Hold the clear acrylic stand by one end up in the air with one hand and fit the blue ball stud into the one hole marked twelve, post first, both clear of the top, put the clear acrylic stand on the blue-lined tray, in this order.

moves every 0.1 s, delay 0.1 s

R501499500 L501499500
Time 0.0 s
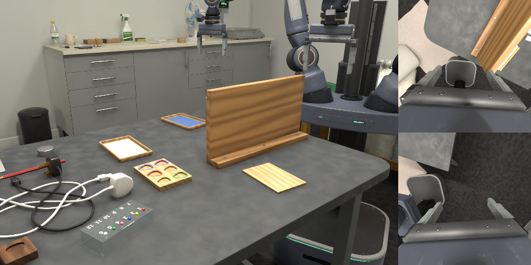C519 R514544630500600500414500552110e590464624 L592541496500600500415500552110e663472528

R501497500 L501497500
R501492501e500493500 L501492501e500493500
R502484501e500484500 L502485501e500484500
R502477501e500478500 L502477501e500477500
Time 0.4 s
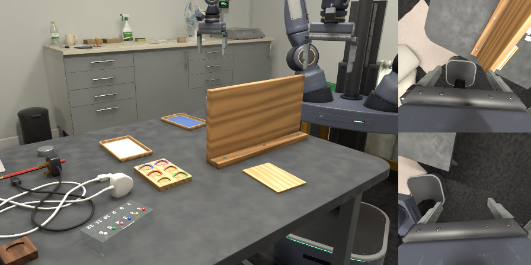C519 R514542630500600500414500552110e590463624 L592538496500600500415500552110e663472528

R502472500e501477500 L502473500e500477500
R501472500e501477500 L501472500e500477500
R501474500e500478500 L501474500e500478500
R501477500e499478500 L501477501e499478500
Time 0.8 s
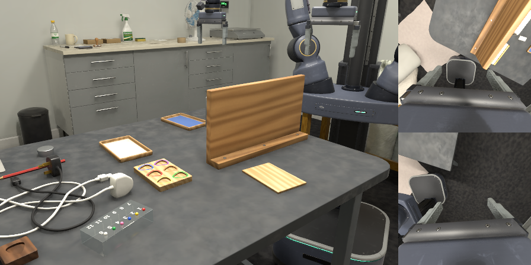C519 R515531630500600500414500552110e590454624 L592528496500600500415500552110e663462528

R501478501e499478500 L501478501e499478500
R502477501e500478500 L502478500e500478500
R502478500e500479500 L502478500e500479500
R502478500e500479500 L502478500e500479500
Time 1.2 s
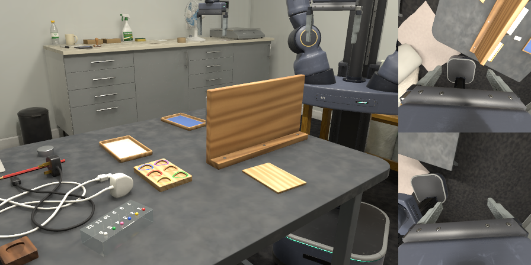C519 R515522630500600500414500552110e590445625 L592519496500600500415500552110e663453528

R501479500e499479500 L501478501e500479500
R501479501e499478500 L501480501e500478500
R501484500e498478500 L502485500e499479499
R502492500e498487500 L502492500e499487500
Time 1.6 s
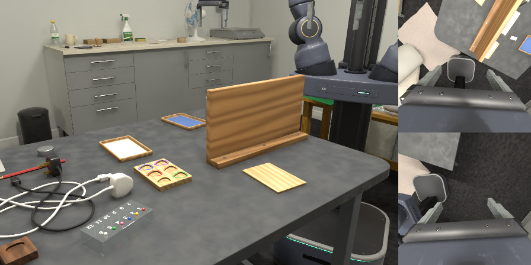C519 R514514630500600500414500552110e590436625 L592510496500600500415500552110e663444528

hold
hold
hold
hold
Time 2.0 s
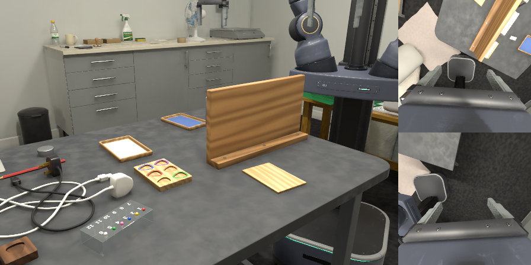C519 R514513630500600500414500552110e590433625 L592509496500600500415500552110e663441528

R504499494500497500500 L502500500500502501500
R507500485500494500500 L502500499500505501500
R512500471500490500500 L503501497499509501500
R515501460500486501500 L504501496499513502500
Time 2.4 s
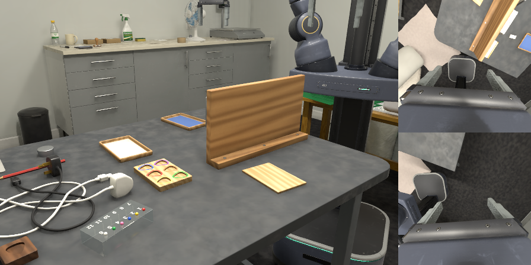C519 R516513626500600500412500547110e591433625 L592510495500600500417500556110e663441527

R518502452500482501500 L504502496499515503500
R520502450500481500500 L504501495499516503500
R520502449499481500500 L504501495499516503500
R519502449499482500500 L504502495500516502500
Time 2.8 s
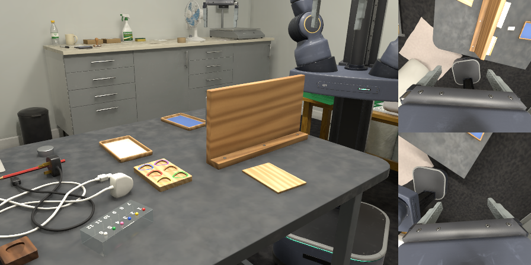C519 R523514607500600501403500524110e595432626 L593511493496600499431498572110e666440526

R519502448499481500500 L504502495500516502500
R519502449500481499500 L503502495499517503500
R519503450500481500500 L504501496499516503500
R519503450500482500500 L504501496499516503500
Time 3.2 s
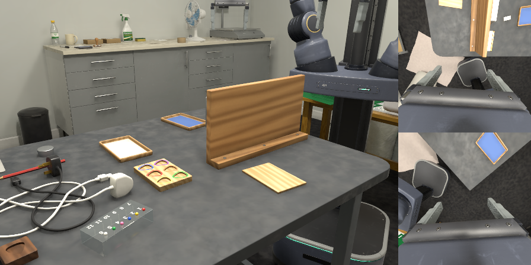C519 R530515586500600500400500497110e592433627 L594512491492600500450496586110e669441523

R520502448499481500500 L504502495499516503500
R520502449499481500500 L504502495499516503500
R519502450499481500500 L504502496499516502500
R519503449499481500500 L504501496499516502500
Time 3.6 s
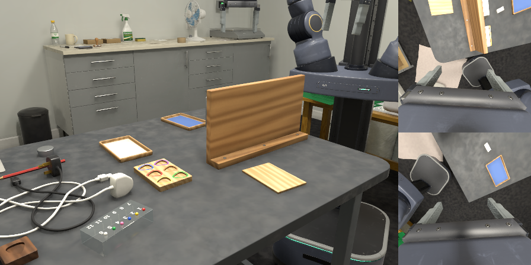C519 R537517564500600500404500470110e584434624 L595513489489599501471496596110e672441521

R519503450500482500500 L504502496500516502500
R519502450500482500500 L504502496500516503500
R520502449499481500500e470513471 L504502496499516503500
R519502450499481500500 L504502496499516503500
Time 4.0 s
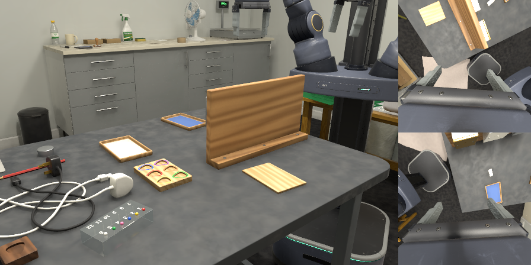C519 R544518543500600500416500446110e573437615 L596514487486599503494496600110e674441518

R519503450499481500500 L504502497499516503500
R519503449500482500500 L504502496499516502500
R519503448499481500500 L504501496499516502500
R519502450499481500500 L504502496500516502500
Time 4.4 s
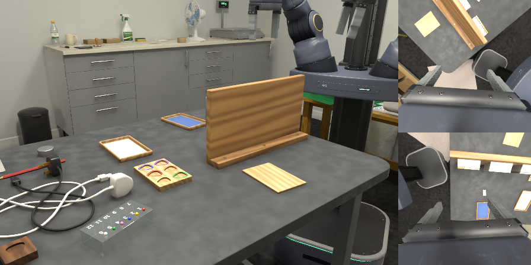C519 R551520522500600500433500426110e562444600 L597515485483598505518498598110e677442516

R518502453499482500500 L504502497500515503500
R518502455500484500500 L503502497499514503500
R513502465500487501500 L503501497499511502500
R509501478499492501500 L502500499500507501500
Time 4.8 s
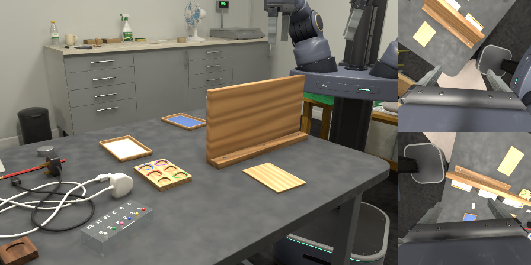C519 R558521502501600500453501412110e558451582 L598516484481598508538499593110e678443513

R505500490499496500500
L501499501500501500500
R500499501
hold
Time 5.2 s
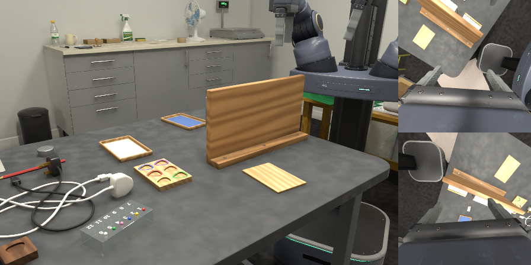C519 R560521498500600500458500409110e559454576 L598516483481598510542499591110e679444512

hold
hold
hold
R501499501
R501498502 L502499502
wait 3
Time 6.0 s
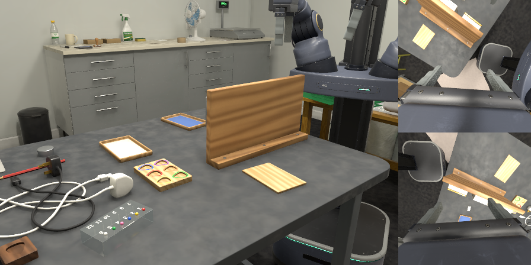C519 R560521499500600500458500409110e559454577 L599516483481598509542499591110e679444512

hold
B499498502
B497494505
B494489509
B491485513
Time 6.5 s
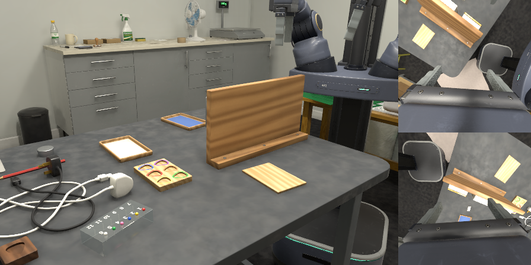C519 R560521499500600500459500409110e558454577 L599516484481598509541499591110e679444513

B488480517
B486475521
B484471525
B482467528
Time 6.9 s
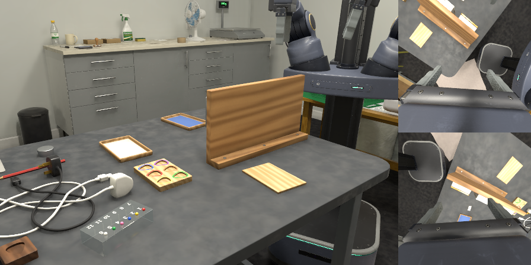C519 R560521503500600500464500407110e555454581 L600516490481598508536499593110e678444522

B480463532
B477458536
B475455539
R500499502 B474452541
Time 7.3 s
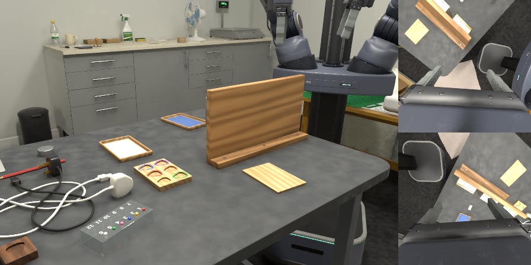C519 R560521509500600500472500404110e548454586 L601516500480598507527499596110e676444539

B472448544
B471445546
B469441550
B469441551
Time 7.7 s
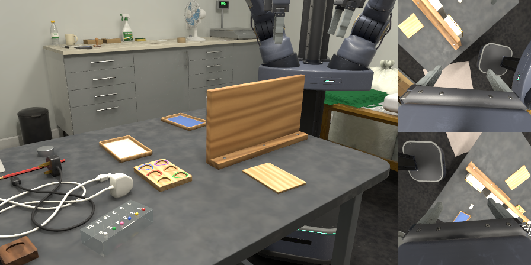C519 R559521518500600500485500401110e537454592 L601516515479598504515499599110e670444562

B466436555
B465434556
B465432557
B464431558
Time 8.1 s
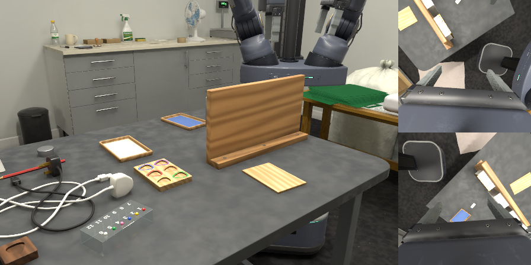C519 R556521528500600500500500400110e524454598 L598516531479598501499499600110e660444588

B464430559
B464431559
B464430559
B464430559
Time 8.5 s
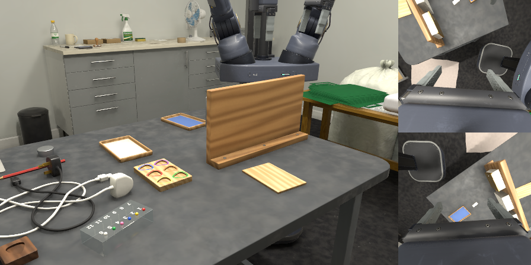C519 R552521538500600500515500401110e508454602 L593516547479598497485499599110e644444615

B464430558
B464430560
B465432558
B465432558
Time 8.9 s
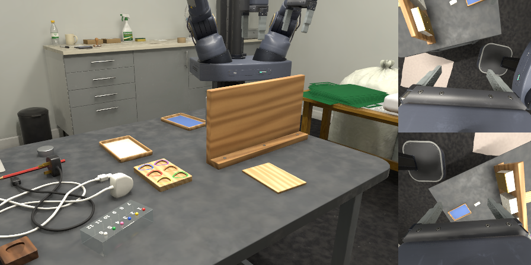C519 R545521549500600500534500406110e491454603 L583516565480598493466499594110e623444639

B465433556
B466436554
B467437553
B468440551
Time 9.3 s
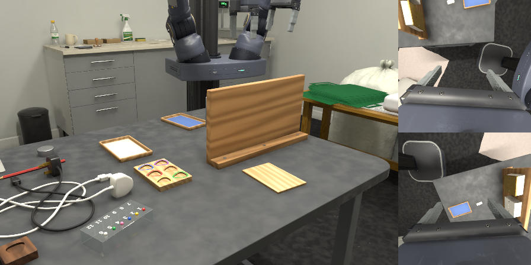C519 R537521556500600500548500412110e475454602 L572516579481598490452499588110e600444659

B469442549
B471446546
B473449543
B475453540
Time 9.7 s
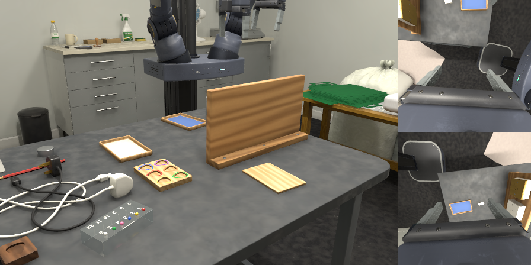C519 R529521562500600500560500420110e462454599 L561516590483598488440499580110e577444672

B477457537
B479461533
B480464531
B483469527
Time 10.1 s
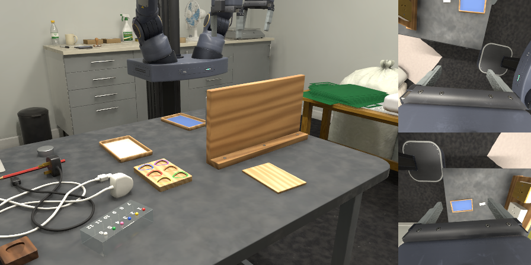C519 R523521566500600500568500426110e452454595 L552516596484598486432499573110e558444681

B485473524
B487478519
B489482516
B492486512
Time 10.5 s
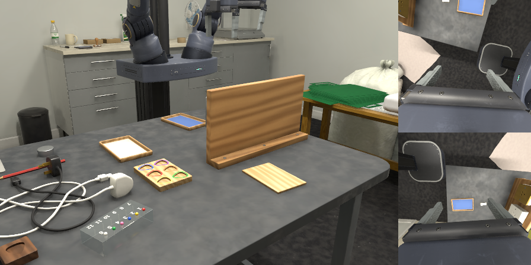C519 R520521568500600500572500431110e446454592 L546516600485598485428499569110e546444685

B495491508
B498496503
B500497501
B503494500
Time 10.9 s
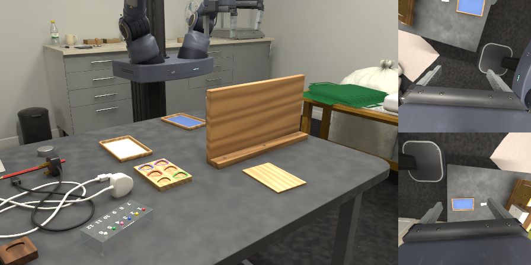C519 R518521568500600500574500432110e444454591 L545516601485598485426499568110e542444686

B505488501
B507482502
B509477502
B511472502
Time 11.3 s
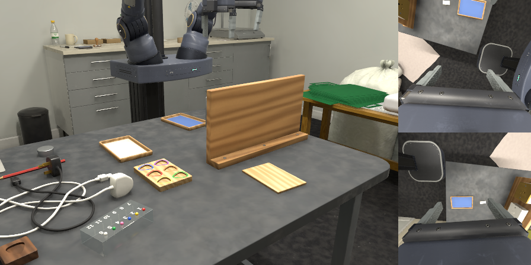C519 R516521564500600500574500433110e442454587 L542516596485598485426499567110e539444682

B513467503
B515463504
B517457504
B519452505
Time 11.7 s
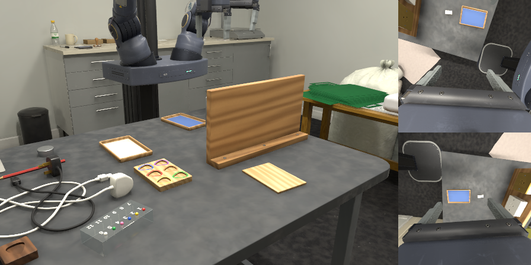C519 R511521551500600500574500433110e436454574 L536516584485598485425499567110e533444671

B520449505
B521446505
B522442505
B524438506
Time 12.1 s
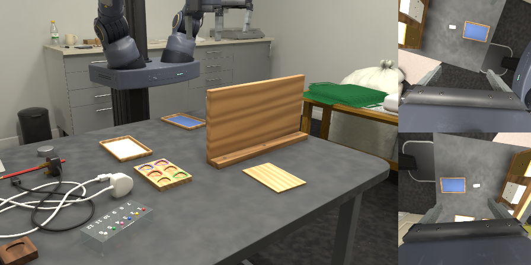C519 R502521531500600500575500434110e428454554 L527516564486598484424499566110e523444652

B526435507
B527432507
B528430507
B528428506
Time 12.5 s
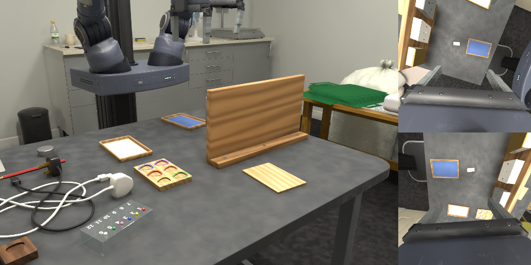C519 R492521506500600500577500436110e417454529 L516516540486598484423499564110e511444628

B528429506
B529427507
B529427508
B529427507
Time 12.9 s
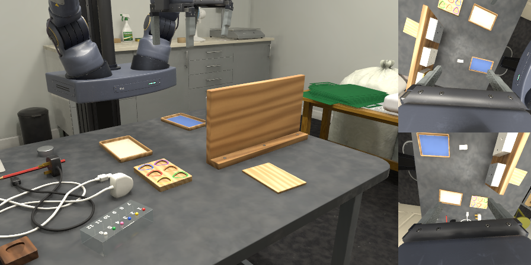C519 R481521478500600500578500437110e406454500 L505516512486598484422499563110e498444601

B529426507
B528429506
B528429507
B527432507
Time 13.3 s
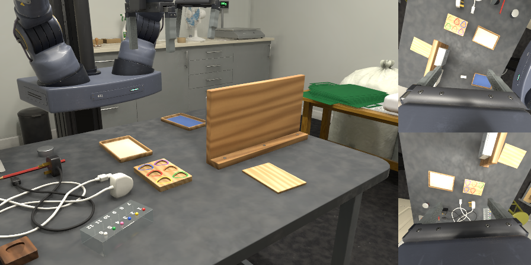C519 R470521450500600500579500439110e395454470 L493516485487598484421499561110e485444573

B526433507
B525436506
B524438506
B523442505
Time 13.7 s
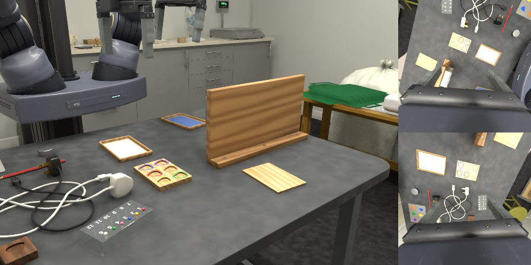C519 R462521428500600500580500440110e385454443 L485516463487598484420499560110e473444547

B521446505
B520450505
B518454505
B517458504
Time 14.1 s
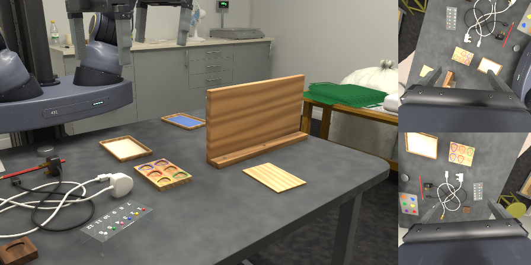C519 R455521406500600500581500441110e378454420 L477516442487598483419499558110e464444526

B514464503
B512468503
B510474503
B508479502
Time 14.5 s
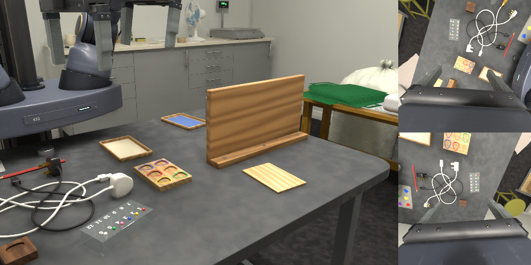C519 R450521390500600500582500442110e373454404 L472516426487598483418499558110e458444511

B506484501
B504490501
hold
hold
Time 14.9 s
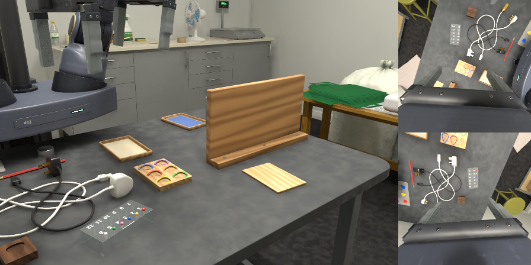C519 R448521384500600500582500443110e371454398 L470516420487598483418499557110e456444505

hold
hold
hold
R502506500500500500460 L500505499500500500475
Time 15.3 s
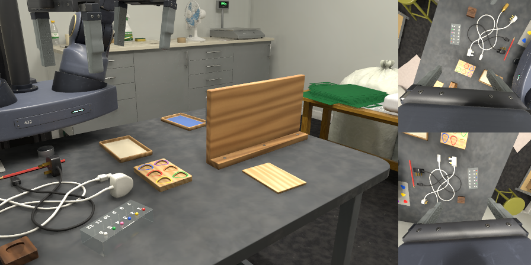C519 R449521385500600500582500443110e371454397 L470516421487598483418499557110e456444505

R505515500500500500460 L502512498
R509528499500500500460 L504523495
R513539498 L505532492
R516546498500500500460 L506538490
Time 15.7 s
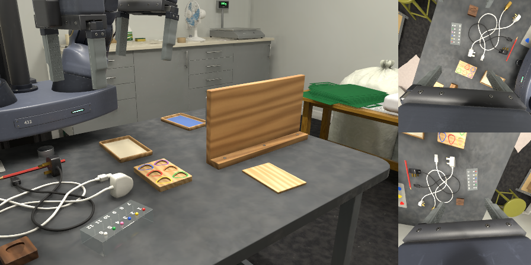C519 R451529384500600500582500443089e374456396 L471523419487598483418499557107e457445503

R517548497500500500460 L507540490
R517549498499501500460 L507541490
R517549497499501499473 L506540490499501499500
R517548497 L506540490
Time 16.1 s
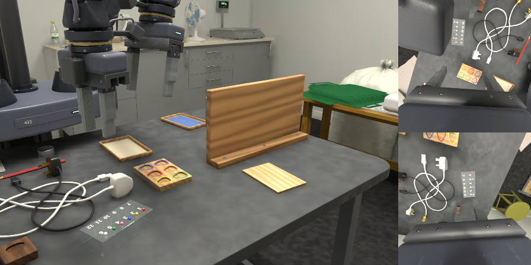C519 R459549383499600500581501442032e383465392 L474540414487598483418499557085e462451495

R516547497 L506540490
R515547498500500500500 L507540490
R514546498e521535495 L507540490
R510540498 L506539491
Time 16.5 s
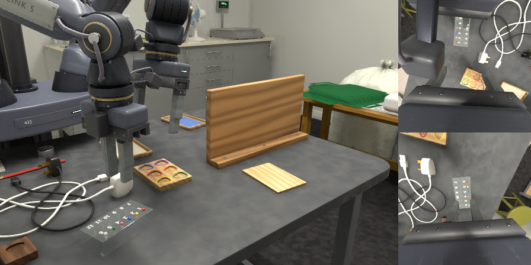C519 R465569381500600500581501442026e393477390 L477556410487598483419500558085e466460487

R505533499 L505535491
R501523500 L504527494
R499514501 L503517496
R500505501 L501508498
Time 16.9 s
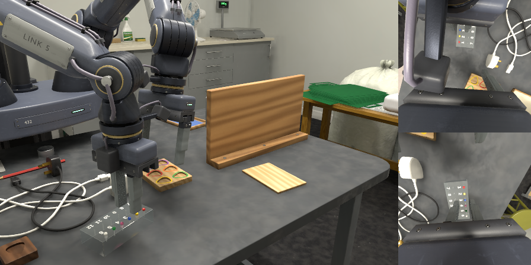C519 R468582381500600500581500442026e398487389 L479570406488598483419500558085e469469481

hold
hold
R499499501
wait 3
R499502500500500500494
R499505500
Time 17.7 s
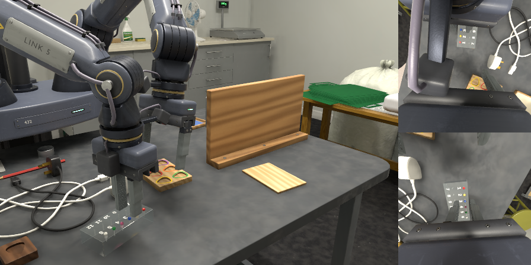C519 R468583381500600500581500442026e398488389 L480571406488598483419500558085e469471479

R499508500
R500508500
R500506500
R499503501
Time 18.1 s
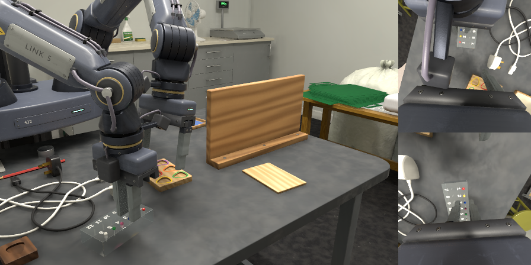C519 R468586380500600500581500442020e399490389 L480571406488598483419500558085e469471479

R499501501
hold
hold
hold
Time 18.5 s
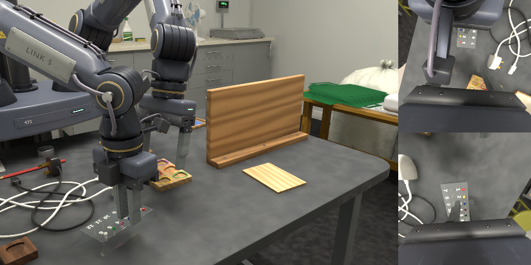C519 R468587380500600500581500442020e399490389 L480571406488598483419500558085e469471479

R499499501500499500480
hold
hold
hold
hold
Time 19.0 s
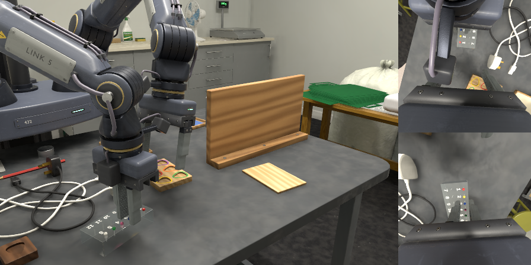C519 R468587380500600500582500443020e399490389 L480571406488598483419500558085e469471479

hold
hold
hold
hold
hold
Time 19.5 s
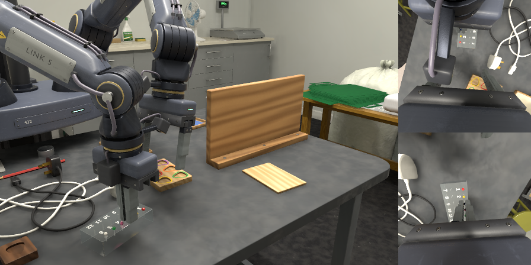C519 R468587380500600500582500443004e399490389 L480571406488598483419500558085e469471479

hold
hold
hold
hold
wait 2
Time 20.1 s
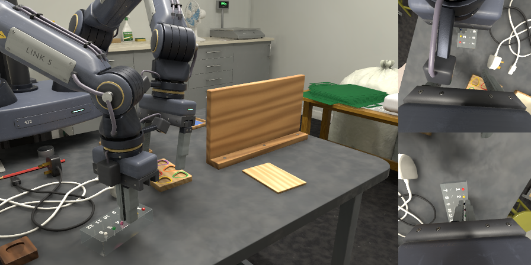C519 R468587380500600500582500443004e399490389 L480571406488598483419500558085e469471479

R500498501
R500495501
R499491501
R499488501
R499486501499502500500
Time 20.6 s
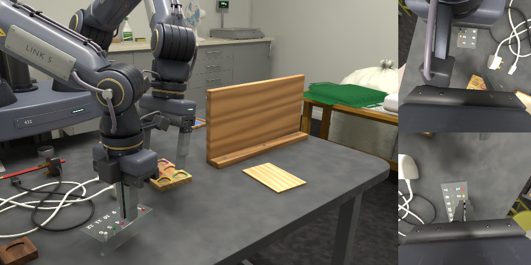C519 R468585380500600500582500443004e399489389 L480571406488598483419500558085e469471479

R499485500499504500500
R497487499500509500500
R495492499501513500500
R493496498500517500500
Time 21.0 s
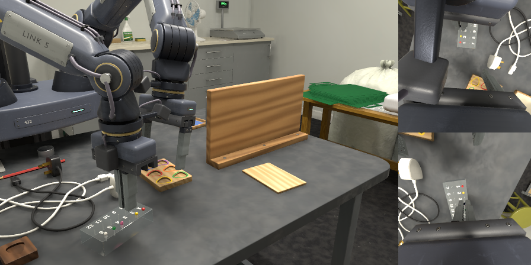C519 R467580380500600500578500438004e398486389 L480571406488598483419500558085e469471479

R493498497499519500500
R493499498500519500500
R494499498500519500500
R493499497500520500500
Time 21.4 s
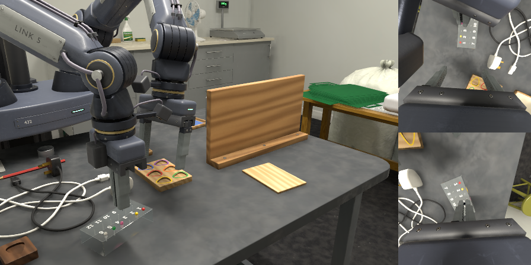C519 R465579379500600500560500420004e396483390 L480571406488598483419500558085e469471479

R494498498500520500500e496498499
R493499498500519500500
R493499498499519500500
R493499498499520500500 L499500500
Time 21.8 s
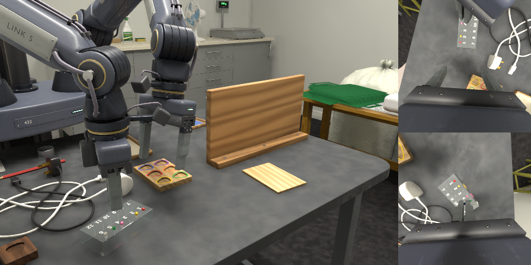C519 R462579378500600500535500407004e395481390 L480571406488598483419500558085e469471479

R494498498500519500500 L498501499
R493499498500519500500 L496504497
R493499498500519500500 L494506494
R494498498500520500500 L493509492
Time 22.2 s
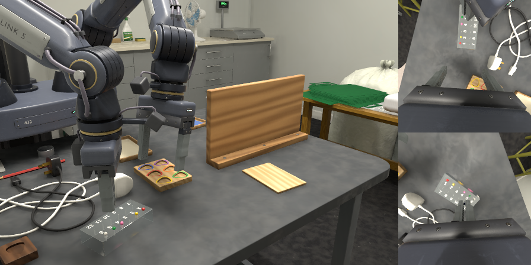C519 R460579377500600499508499400004e394479390 L479572405488598483418500558085e469471479

R494498498500520499500 L492510490
R494499498499519500500 L492511490
R493499498500519500500 L492511491
R494498498500519500500 L492510491
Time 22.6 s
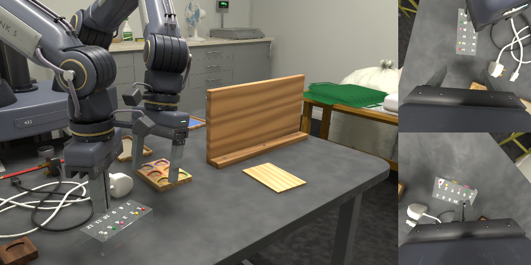C519 R457579375500600499480499402004e393476391 L476576401488598483419500558085e468475475

R493498497500520500500 L492510490
R493498498499519500500 L492510490
R494499498500517500500 L493510491
R496499500500513500500 L494508494
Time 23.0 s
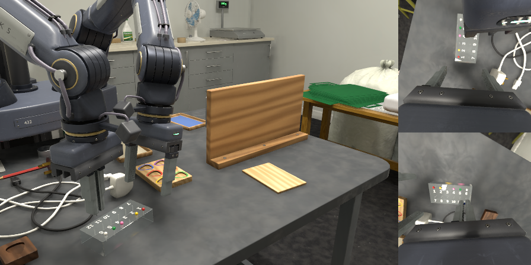C519 R455578374500600499454499411004e393474392 L473581396488598483419500558085e466479470

R497499500500508500500 L496504496
L498501499
R499499501500501500500
hold
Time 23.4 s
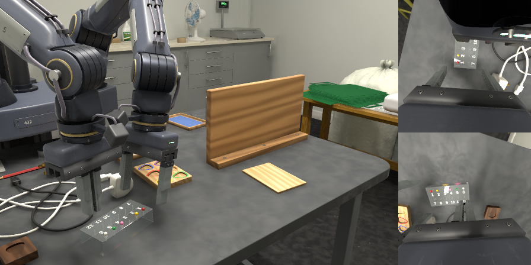C519 R454578374500600499443499418004e393473393 L471583394488598483419500558085e465482468

hold
hold
L498503500500500500495
L497508498
L496513496
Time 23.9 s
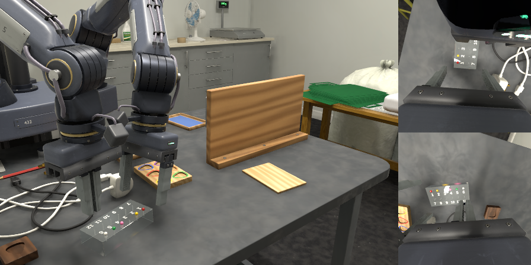C519 R454578374499600499443499418004e393473393 L471584394488598483419500558085e465482468

L495515495
L494515495
L496511496
L498506499
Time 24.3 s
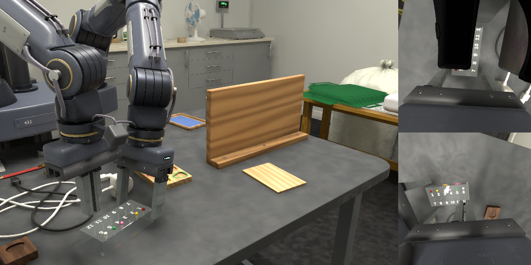C519 R454578374499600499443499418004e393473393 L469590392488598483418500558080e464487465

L499502501
hold
L500499501500500500460
L500499501500500500460
L500499501500500500460
hold
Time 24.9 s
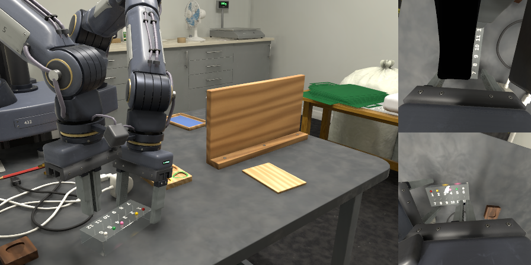C519 R454578374499600499443499418004e393473393 L469592391488598483419500558080e464488464

L499499501500500500460
L499499501500500500460
L499499501500500500490
L500499501500500500490
L500499501500500500490
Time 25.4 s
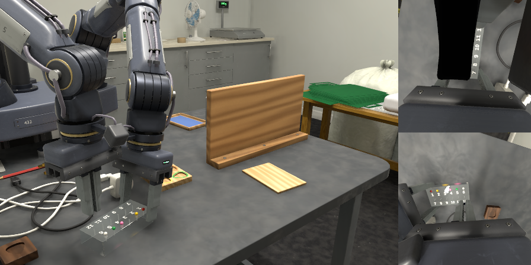C519 R454578374499600499443499418004e393473393 L469592391488598483418500558060e464488464

hold
hold
hold
hold
R500496501 L499496501
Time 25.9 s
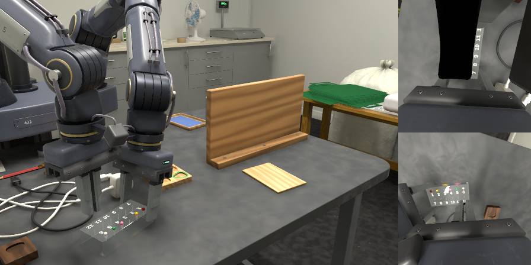C519 R454578374499600499443499418004e393473393 L469592391488598483419500558060e464488464

R500493501 L499493501
R500487501 L499487501
R499483501 L500482501
R499479502 L499477502499500500500
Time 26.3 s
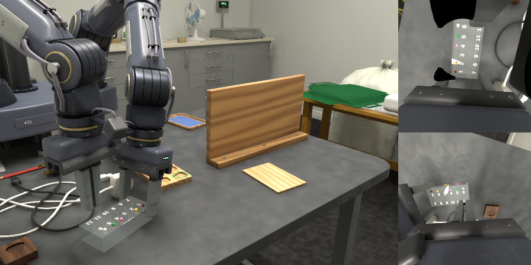C519 R454575374500600499443499418004e392472393 L469589391488598484418500558060e464487464

R498477504 L498475504
R497475510e491487504 L496474509
R495475515e489485505 L495474514
R493477520 L493475519
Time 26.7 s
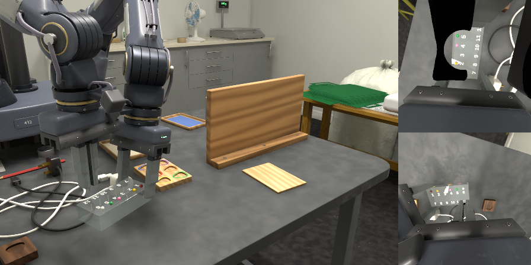C519 R453567375500600499443499418004e389467395 L468580393488598483418500558060e463479468

R492480523 L492477522
R493488520 L493483520
R495495514 L496488515
R497501508 L498493508
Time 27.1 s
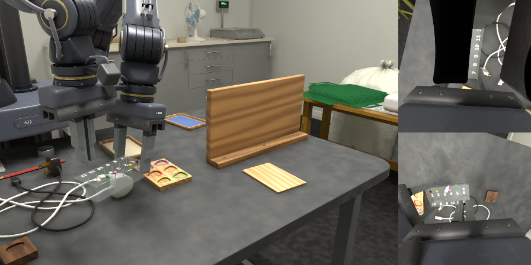C519 R450559384500600499443499418004e385460399 L465571401488598483419500558060e463469474

R499505504
R500505502 L499498501
R499504501
hold
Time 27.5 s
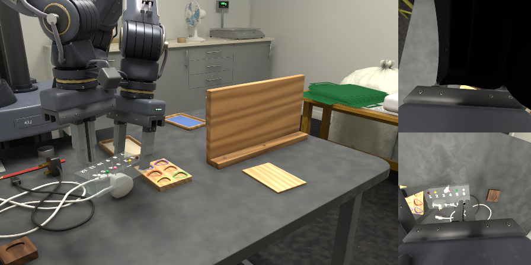C519 R450561385499600499443499418004e385460399 L465570403488598483418500558060e463467476

hold
hold
R500499501
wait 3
R499500501499500501500
R499501501499500503500
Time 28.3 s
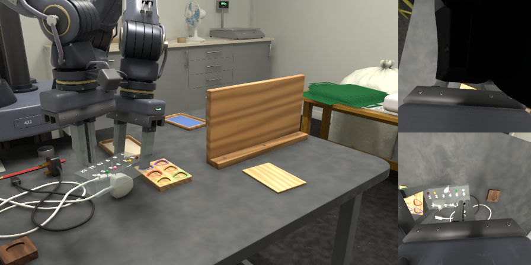C519 R450561385499600499443499418004e385460399 L465570403488598483418500558060e463467476

R500502501499500504500
R500503500499500503500
R499502500499500502500
R499500501
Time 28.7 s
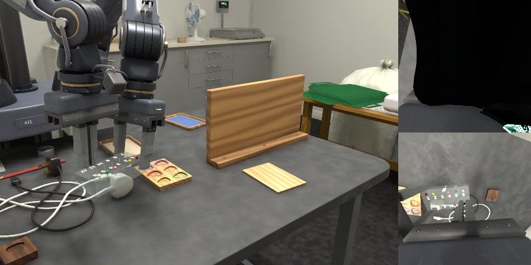C519 R450562385495600498443495418004e388461399 L465570403488598483418500558060e463467476

hold
hold
hold
hold
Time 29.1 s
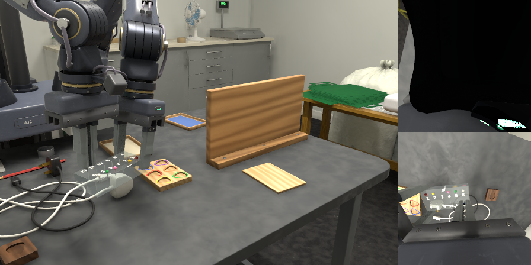C519 R450562385494600497443495418004e388461400 L465570403488598483418500558060e463467476

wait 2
R499500501
hold
R499501501
R500501501
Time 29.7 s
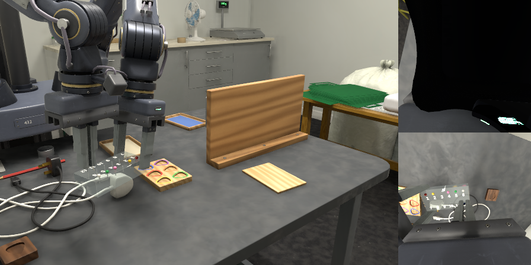C519 R450563385494600497443495418004e388461400 L465570403488598483418500558060e463467476

R500502501
R500502501
R499503501
R499504501
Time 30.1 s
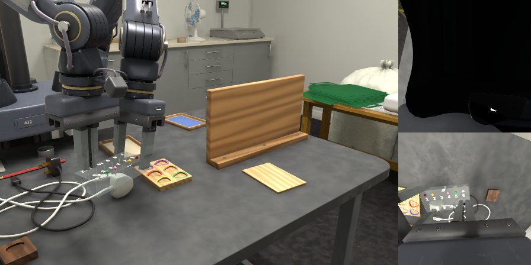C519 R450564385494600497443495418004e389462399 L465570403488598483418500558060e463467476

R499504501
R499503501
hold
hold
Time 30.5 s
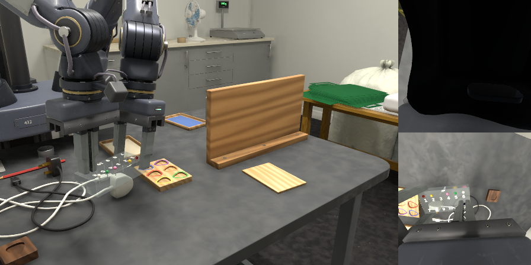C519 R450565385494600497443495418004e389462399 L465570403488598483418500558060e463467476

hold
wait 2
R500499501500500500511
hold
hold
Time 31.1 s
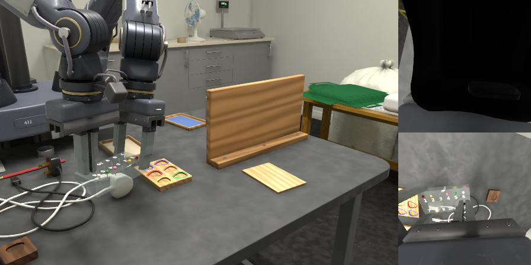C519 R450565385494600497443495418004e389462399 L465570403488598483419500558060e463467476

hold
hold
hold
hold
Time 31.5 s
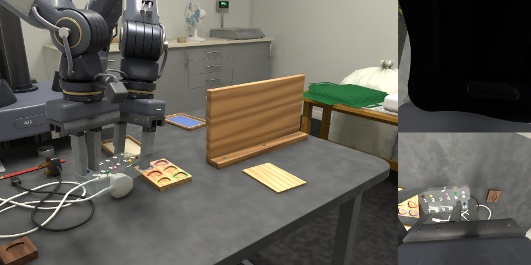C519 R450565385494600498443495418015e390463399 L465570403488598483418500558060e463467476

hold
R499498501
R499496501
R499492501
R499488501500500500515
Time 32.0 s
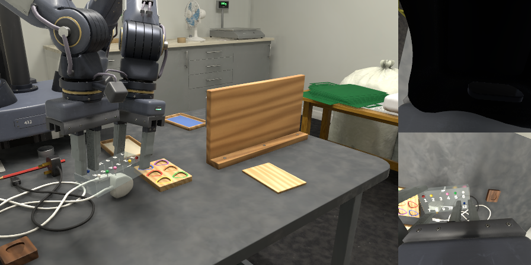C519 R450565385494600498443495418015e389462399 L465570403488598483418500558060e463467476

R496483499
R491479495 L499498502
R483477490 L498498505499499500500
R476475486 L497498511499498500500
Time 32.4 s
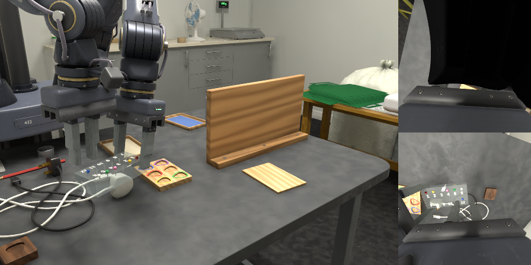C519 R449560384494600498443495418023e386459400 L465570403488598483418500558060e463467476

R470474483 L495498521500496500500
R468475482 L493498531500494500500
R469478482 L491497540500492501500
R474482486 L489497546499492501500
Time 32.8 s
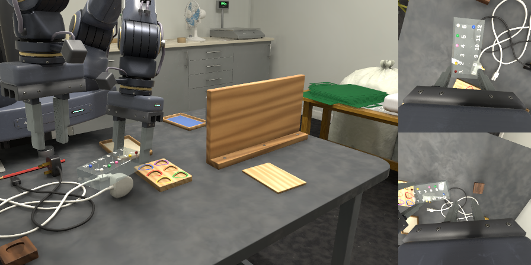C519 R437549377495600498443495418030e375453400 L464570410489598483415500553060e462462481

R482487490 L489497550500491500500
R488491494 L488498552500490500500
L488497551500490500500
R498498500 L489498551500490501500
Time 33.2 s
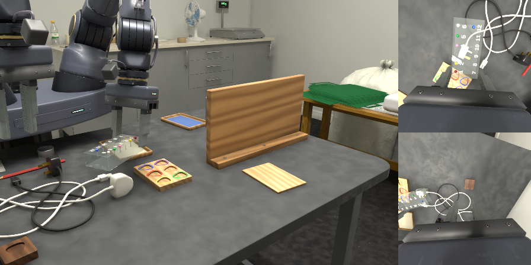C519 R429543372495600498443495418030e368449401 L459569430492598481409501542060e459452491

L489497550500491501500
L489498550500491500500
L492498550500490500500
L497499549500488500500
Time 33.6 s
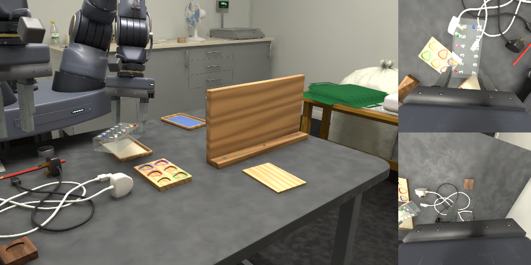C519 R429543372494600498443495418030e367449401 L455569450494598480404500529060e455444502

L505500550500486500500
L511501549500486500500
L517502548500485501500
L519503547500484500500
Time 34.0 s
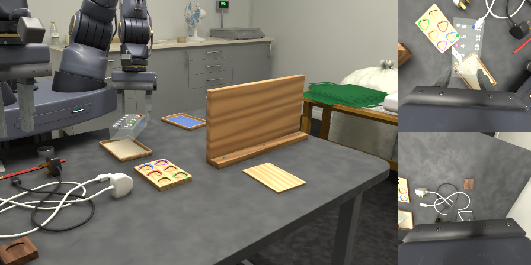C519 R429543372494600498443495418030e368449401 L457569470498598479401500511060e453440513

L521504548500484500500
L521503548500484500500
L522503549500483500500
L520503548500484499500
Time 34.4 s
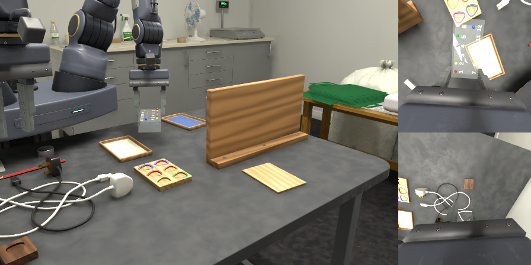C519 R429543372494600498443495418030e368449401 L465571490502598479401499488060e455440526

L518504548500484500500
L517504548500485500500
L514505548500485500500
L510507549500486499500
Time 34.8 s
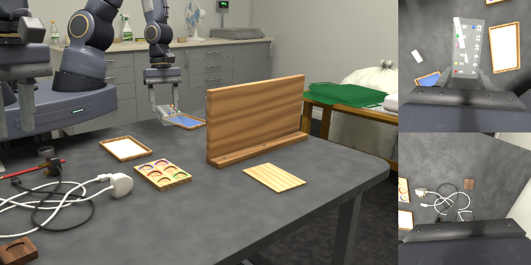C519 R429543372494600498443495418030e368449401 L473573509507598480406499466060e456441540

L506508549500487499500
L504508550500487500500
L503509551500487500500e495508529
L502510551500487500500e494509528
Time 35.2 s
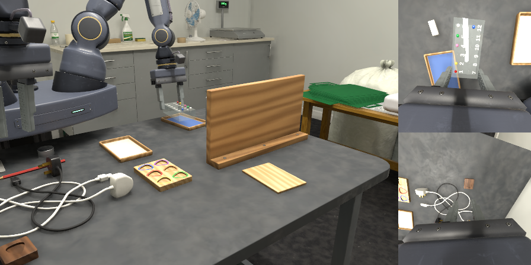C519 R429543372494600498443495418030e368449401 L477577529511598482414500448060e455444554

R499500500 L502509547501489499500e492509527
L500507541500490500500
L500504530500493500500
L500502520500495499500
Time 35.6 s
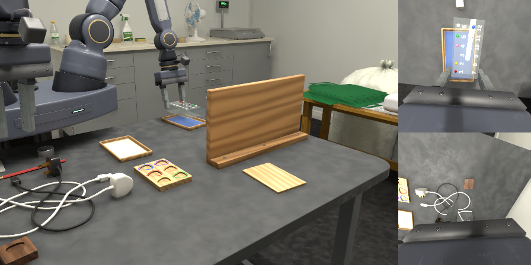C519 R429543372494600498443495418030e368449401 L478580546513598484423500436060e452448565

L500501509
hold
hold
L499498500
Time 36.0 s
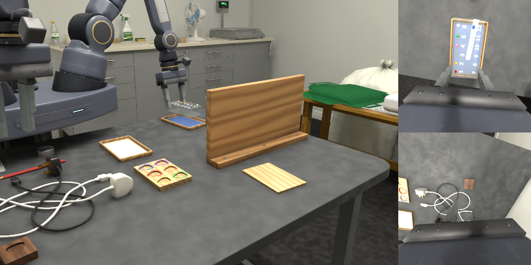C519 R429543372494600498443495418030e368450401 L479582553514598485427500432060e451449569

hold
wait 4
R498500499 L499499498
hold
hold
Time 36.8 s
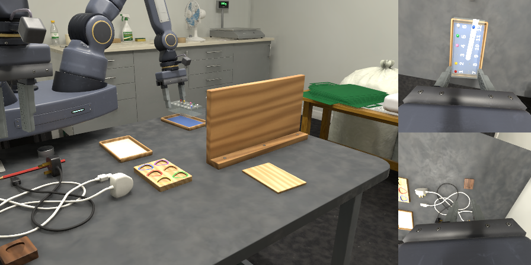C519 R429543372494600498443495418030e368449401 L479582553514598485427500432060e450449568

R499499500
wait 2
L499503499
L498508499
L498513499
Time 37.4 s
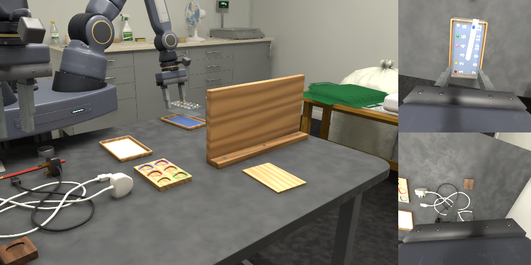C519 R429543372494600498443495418030e368450401 L479582553514598485427500432060e451449569

L498515499
L499513499
L499510499
L499506499
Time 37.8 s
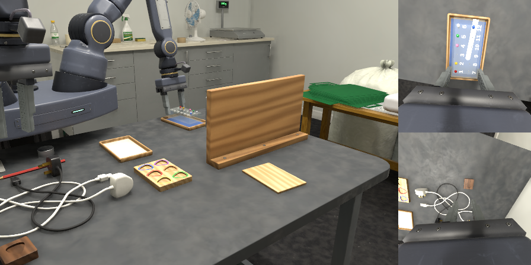C519 R429543372494600498443495418030e368450401 L478588552514598485427500432060e456455572

L499503500
L499501501
hold
hold
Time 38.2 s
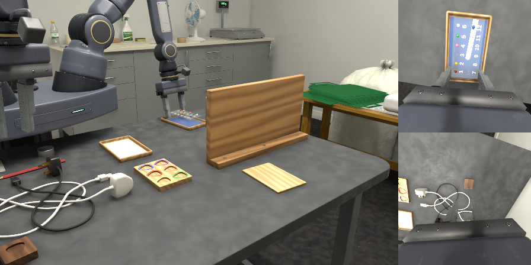C519 R429543372494600498443495418030e368450401 L478590552514598485427500432060e458457573

L499500500
hold
hold
L499499500
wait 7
L499499500500500500516
hold
hold
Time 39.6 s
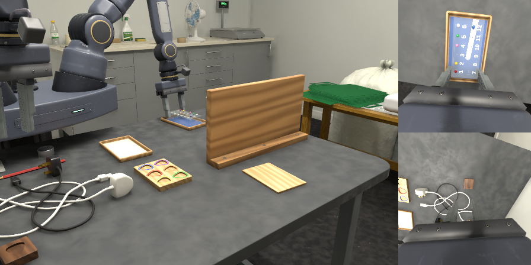C519 R429543372494600498443495418030e368450401 L478590552514598485427500432060e458457573

hold
hold
L499496501
L498492501
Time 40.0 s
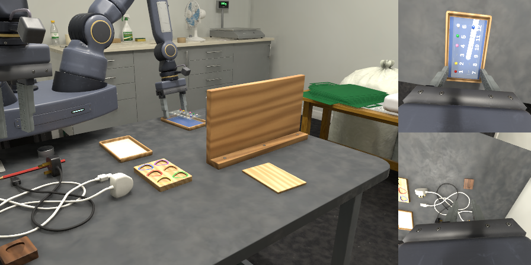C519 R429543372494600498443495418030e368450401 L478590552514598485427500432076e458457573

L498484501
L497477501
L497469502
L497463503
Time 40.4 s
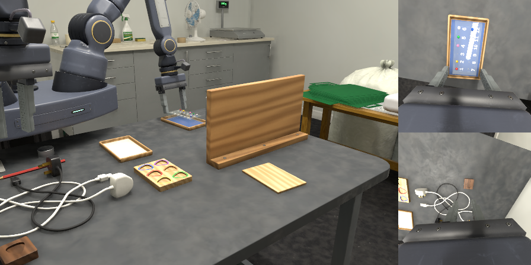C519 R429543372494600498443495418030e368450401 L478585553514598485427500432076e453451570

L497460503
L496460503
L496469502
L497479501
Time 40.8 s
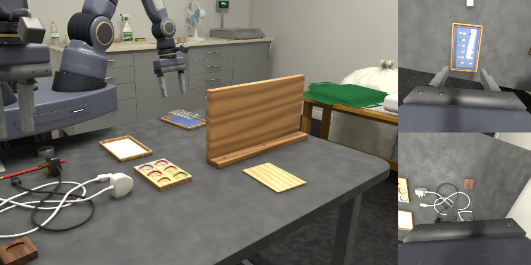C519 R429543372494600498443495418030e368450401 L477569554514598485427500432076e439439559

L499490501
hold
L499499501
hold
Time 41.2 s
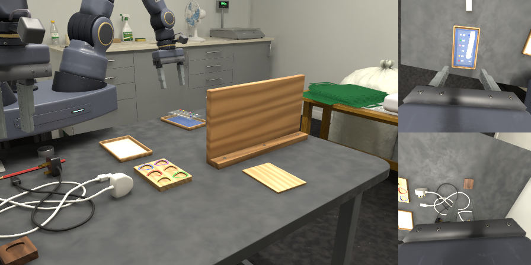C519 R429543372494600498443495418030e368450401 L476564554514598485427500432076e435436553

hold
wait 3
L499500501
hold
hold
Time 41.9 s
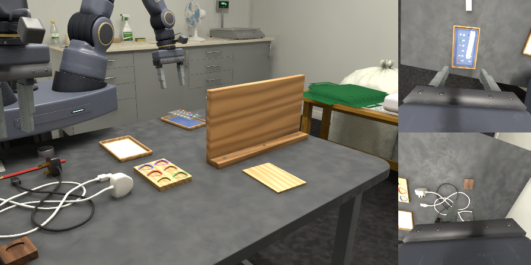C519 R429543372494600498443495418030e368450401 L476564554514598485427500432076e435436553

L499499501
hold
hold
hold
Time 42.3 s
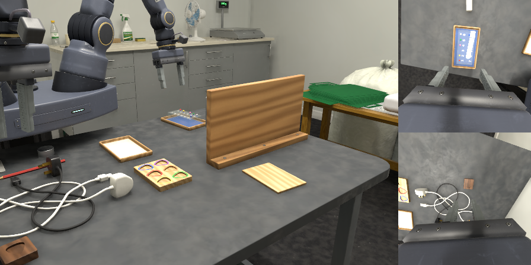C519 R429543372494600498443495418030e368450401 L476564554514598485427500432076e435436553

hold
hold
hold
hold
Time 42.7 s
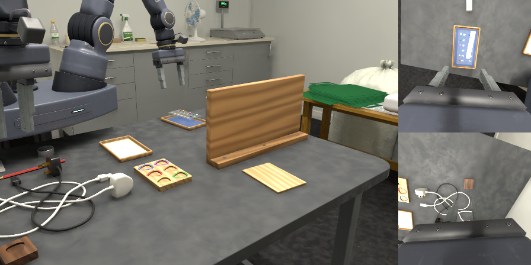C519 R429543372494600498443495418030e368450401 L476564554514598485427500432076e435436553

done
